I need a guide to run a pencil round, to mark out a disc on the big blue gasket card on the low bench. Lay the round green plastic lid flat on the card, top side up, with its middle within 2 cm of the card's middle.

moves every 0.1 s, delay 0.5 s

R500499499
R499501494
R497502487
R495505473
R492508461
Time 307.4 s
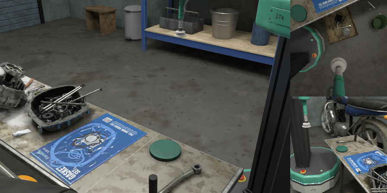C528 R529572509500600499444501583040e556446461

R490512450
R489514446
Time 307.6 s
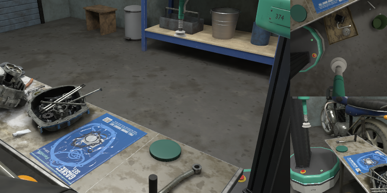C528 R529571509500600499444501583040e556446461

R489516445
R489518445
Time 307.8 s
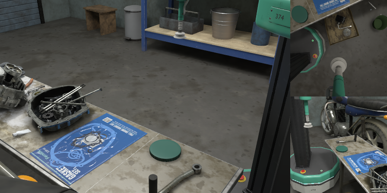C528 R528572505501600499444501583040e556445460

R489520445
R489522446
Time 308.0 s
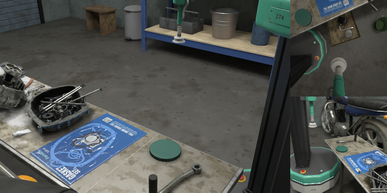C528 R527574496501600499444501583040e554444457

R489525448
R490528450
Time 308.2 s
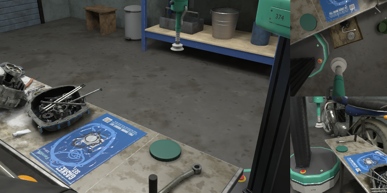C528 R525577488501600499444501583040e552442453

R490531451
R491534454
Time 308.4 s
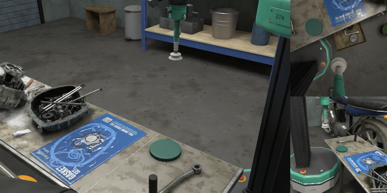C528 R522581474501600500444501583040e548442448

R492539458
R492544464
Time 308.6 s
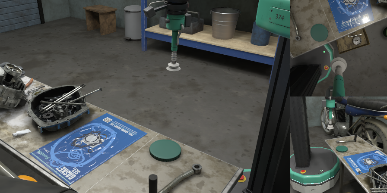C528 R520585465501600500444501583040e544443444

R494548471
R495548480
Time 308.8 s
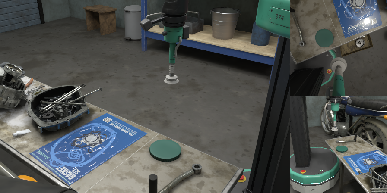C528 R518592452501600500444501583040e538447440

R498541488
R498529495
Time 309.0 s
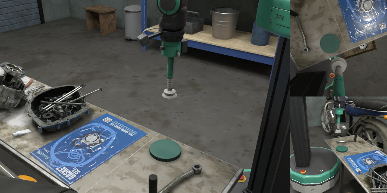C528 R516600443501600500444501583040e532452436

R499515499
R500505500
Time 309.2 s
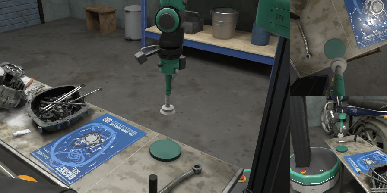C528 R514610436501600500444501583040e526460432

hold
hold
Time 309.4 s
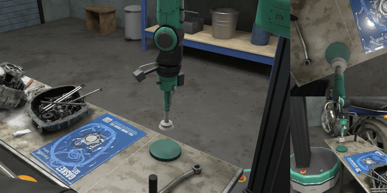C528 R514620432502600499444501583040e521470430

R501500500
R501504500
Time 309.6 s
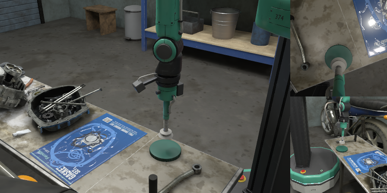C528 R513625431501600500444501583040e519476429

R501510500
R501517501501500500500
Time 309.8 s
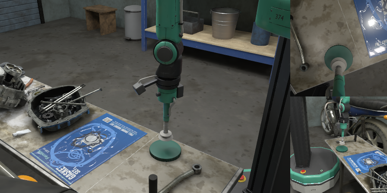C528 R513626431501600500444501583040e519478429

R501522501e493522501
R501519500e492519500
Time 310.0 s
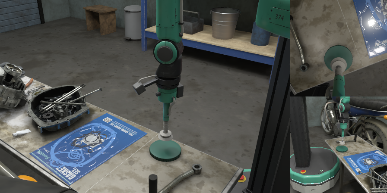C528 R513626431501600500444501583040e519478429

R500513500500500500500
R500507500
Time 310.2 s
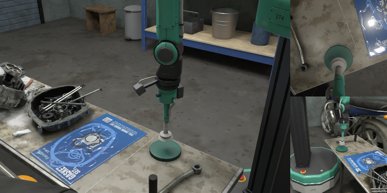C528 R514627431501600500444501583040e519479429

R500505500500500500460
R501504500
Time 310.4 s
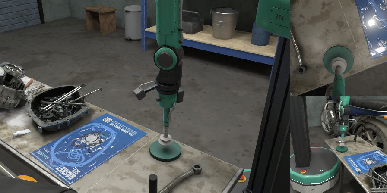C528 R514631431501600500444501583040e518482429

hold
R500501500
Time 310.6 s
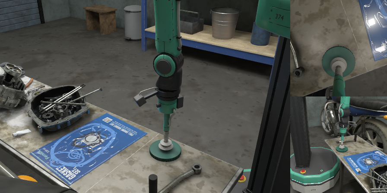C528 R514635431501600500444500583040e516486430

R500499500
R499494500
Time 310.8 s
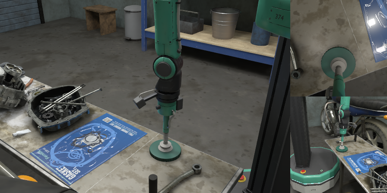C528 R514636431501600500444501583040e516488430

R497487500
R495477501
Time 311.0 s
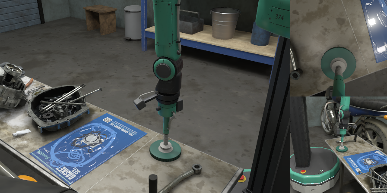C528 R514637431501600500444501583000e516489430

R492470501
R491473501
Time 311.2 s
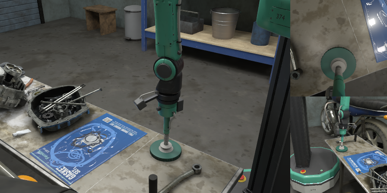C528 R514637431501600500444500583000e516489430

R492483501
R495493501
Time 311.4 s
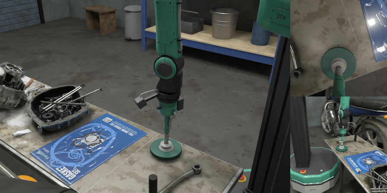C528 R514635431501600500444500583000e516488430

hold
hold
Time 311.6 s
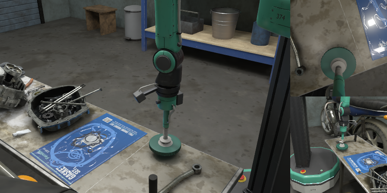C528 R513630432501600500444500583000e516484430

R498500500
hold
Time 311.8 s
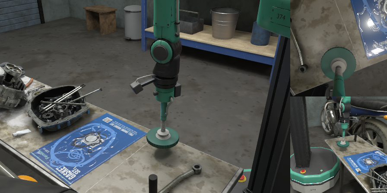C528 R511625432501600500444500583000e517478429

hold
R496500501
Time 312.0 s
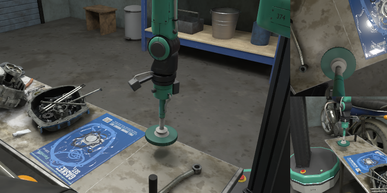C528 R510623432501600500444501583000e516476429

R493499502
R492498502
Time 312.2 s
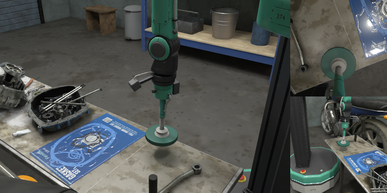C528 R511623432501600500444501583000e516476430

R492498502
R493499501
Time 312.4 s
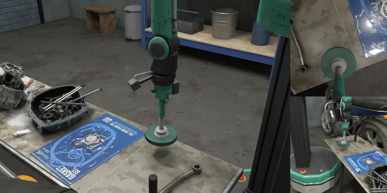C528 R510623432501600500444500583000e516476429

hold
hold
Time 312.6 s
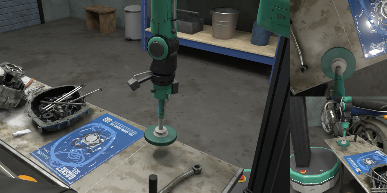C528 R509623432501600500444500583000e515476429

hold
hold
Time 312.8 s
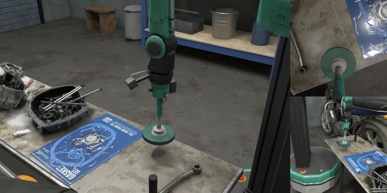C528 R508623432501600500444500583000e515475430

hold
R498501500
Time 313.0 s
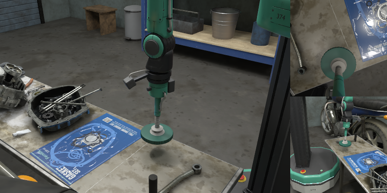C528 R507622432501600500444501583000e514475430

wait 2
R498500501
hold
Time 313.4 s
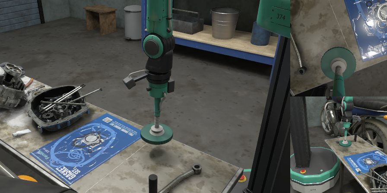C528 R507622432501600500444501583000e514475430

R499500500500500500500
R496500499500500499500
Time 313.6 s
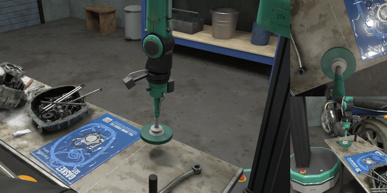C528 R507622432500600500444500583000e514475430

R493499500
R492499502500500498500
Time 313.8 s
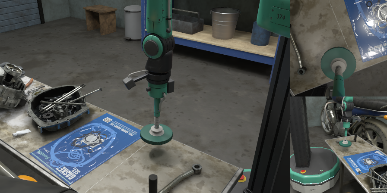C528 R507623432501600500444501583000e514475430

R491498503500500497500
R481497504
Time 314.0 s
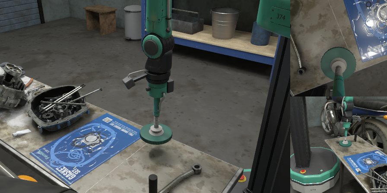C528 R506623433501600500444500583000e514475430

R466494506
R453494508
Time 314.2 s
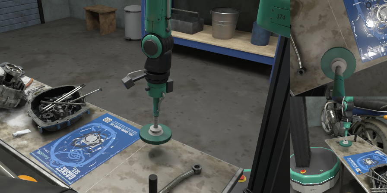C528 R506622432501600499444501583000e514475430

R447495510500500501500
R445498510500500502500
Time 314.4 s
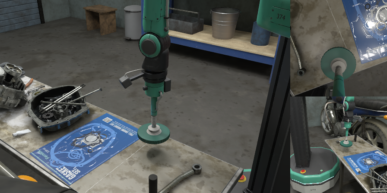C528 R505622433501600499444502583000e513475430

R444500510501500502500
R445505510501500502500
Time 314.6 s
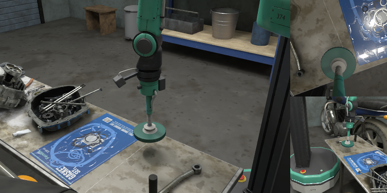C528 R502621433503600499444502583000e513475429

R446511510
R455520508500500502500
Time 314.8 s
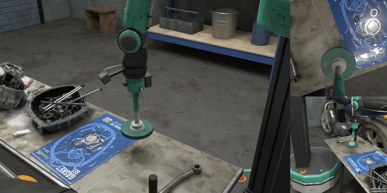C528 R490620436504600499444503583000e513476429

R467530506
R480533504
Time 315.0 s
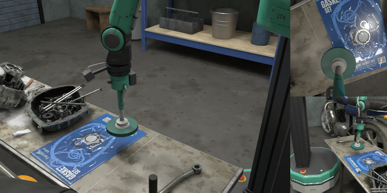C528 R481619437502600499444502583000e512479428

R490527502
R495518502
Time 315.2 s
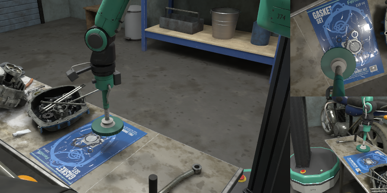C528 R467621440502600500444501583000e511486427

R497514501
R499501500
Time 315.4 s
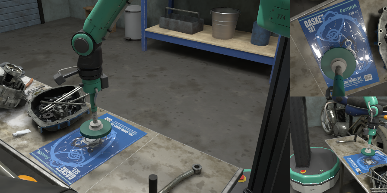C528 R459625441501600500444501583000e510497427

hold
hold
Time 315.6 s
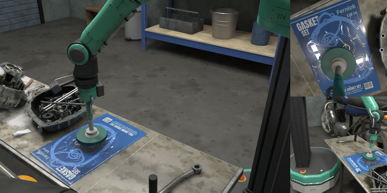C528 R456631442501600500444501583000e512509427

hold
hold
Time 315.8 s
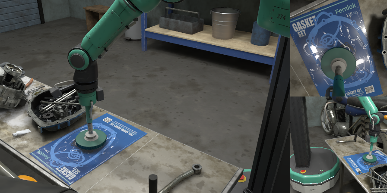C528 R455635442500600500444500583000e513515426

hold
R499503501
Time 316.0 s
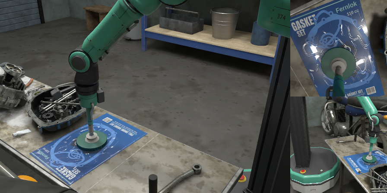C528 R455635442499600500444499583000e514516426

R499508501e500507500
R499511500e499509501
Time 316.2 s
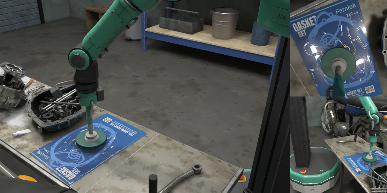C528 R456634442500600500444500583000e513514426

R498508500e498505500
R497504500500500500500
hold
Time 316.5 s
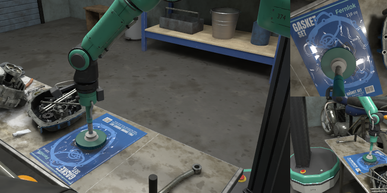C528 R455634442500600500444500583000e513514426

hold
R498503500500500501530
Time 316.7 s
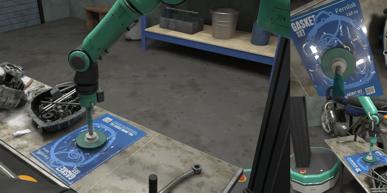C528 R456636442500600500444500583000e513516426

hold
hold
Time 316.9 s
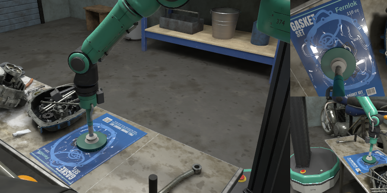C528 R456637442501600500444500583000e513518426

R499503500500500500500
hold
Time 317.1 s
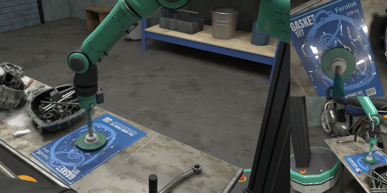C528 R455637442501600500444500583000e513518426

R501495500
R501488500
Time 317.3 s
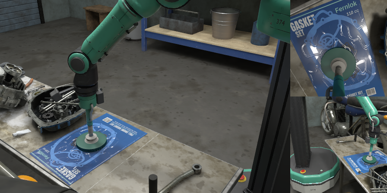C528 R455637442501600500444500583000e513518426

R502474500
R502458500
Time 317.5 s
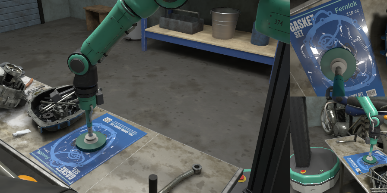C528 R455638442501600500444500583040e513518426

R507450498
R515450496
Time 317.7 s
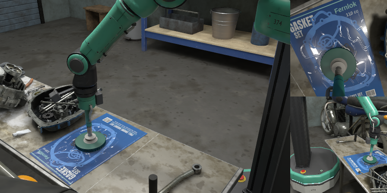C528 R455638442501600500444500583040e513517426

R518460495
R516474496
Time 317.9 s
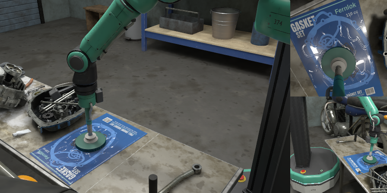C528 R455635442501600500444500583040e512515426

R511488497
R505494499
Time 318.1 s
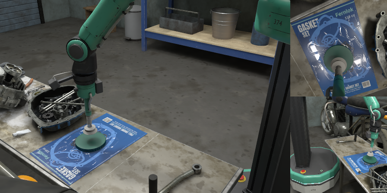C528 R455625442500600500444500583040e511504427

hold
hold
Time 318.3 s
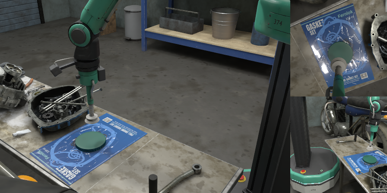C528 R458617441500600500444500583040e510490427

hold
hold
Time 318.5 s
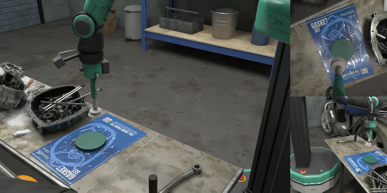C528 R462611440500600500444500583040e511482427

hold
R502499500
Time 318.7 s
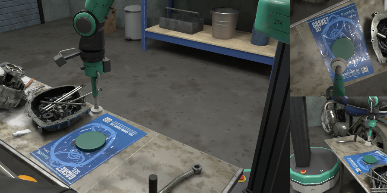C528 R462610440500600500444500583040e512481427

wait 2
R501499500
hold
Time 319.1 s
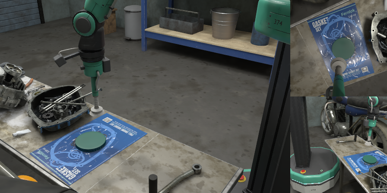C528 R462610440501600500444500583040e512481427

hold
hold
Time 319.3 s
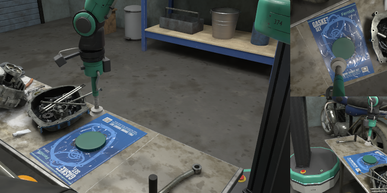C528 R462610440501600500444500583040e512481427

hold
hold
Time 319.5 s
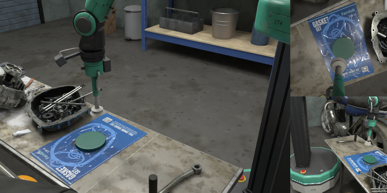C528 R462610440501600500444500583040e512481427

hold
hold
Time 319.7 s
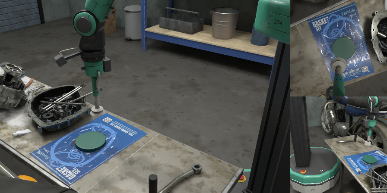C528 R463610440501600500444500583040e512480427

hold
hold
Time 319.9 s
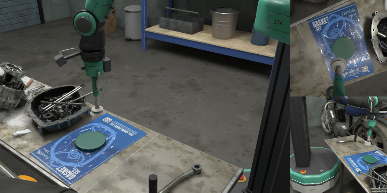C528 R463610440501600500444500583040e512480427

hold
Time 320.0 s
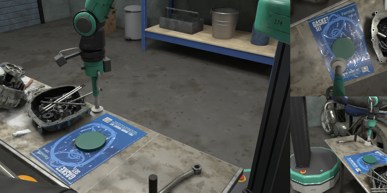C528 R463610440501600500444500583040e512480427

hold
hold
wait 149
done
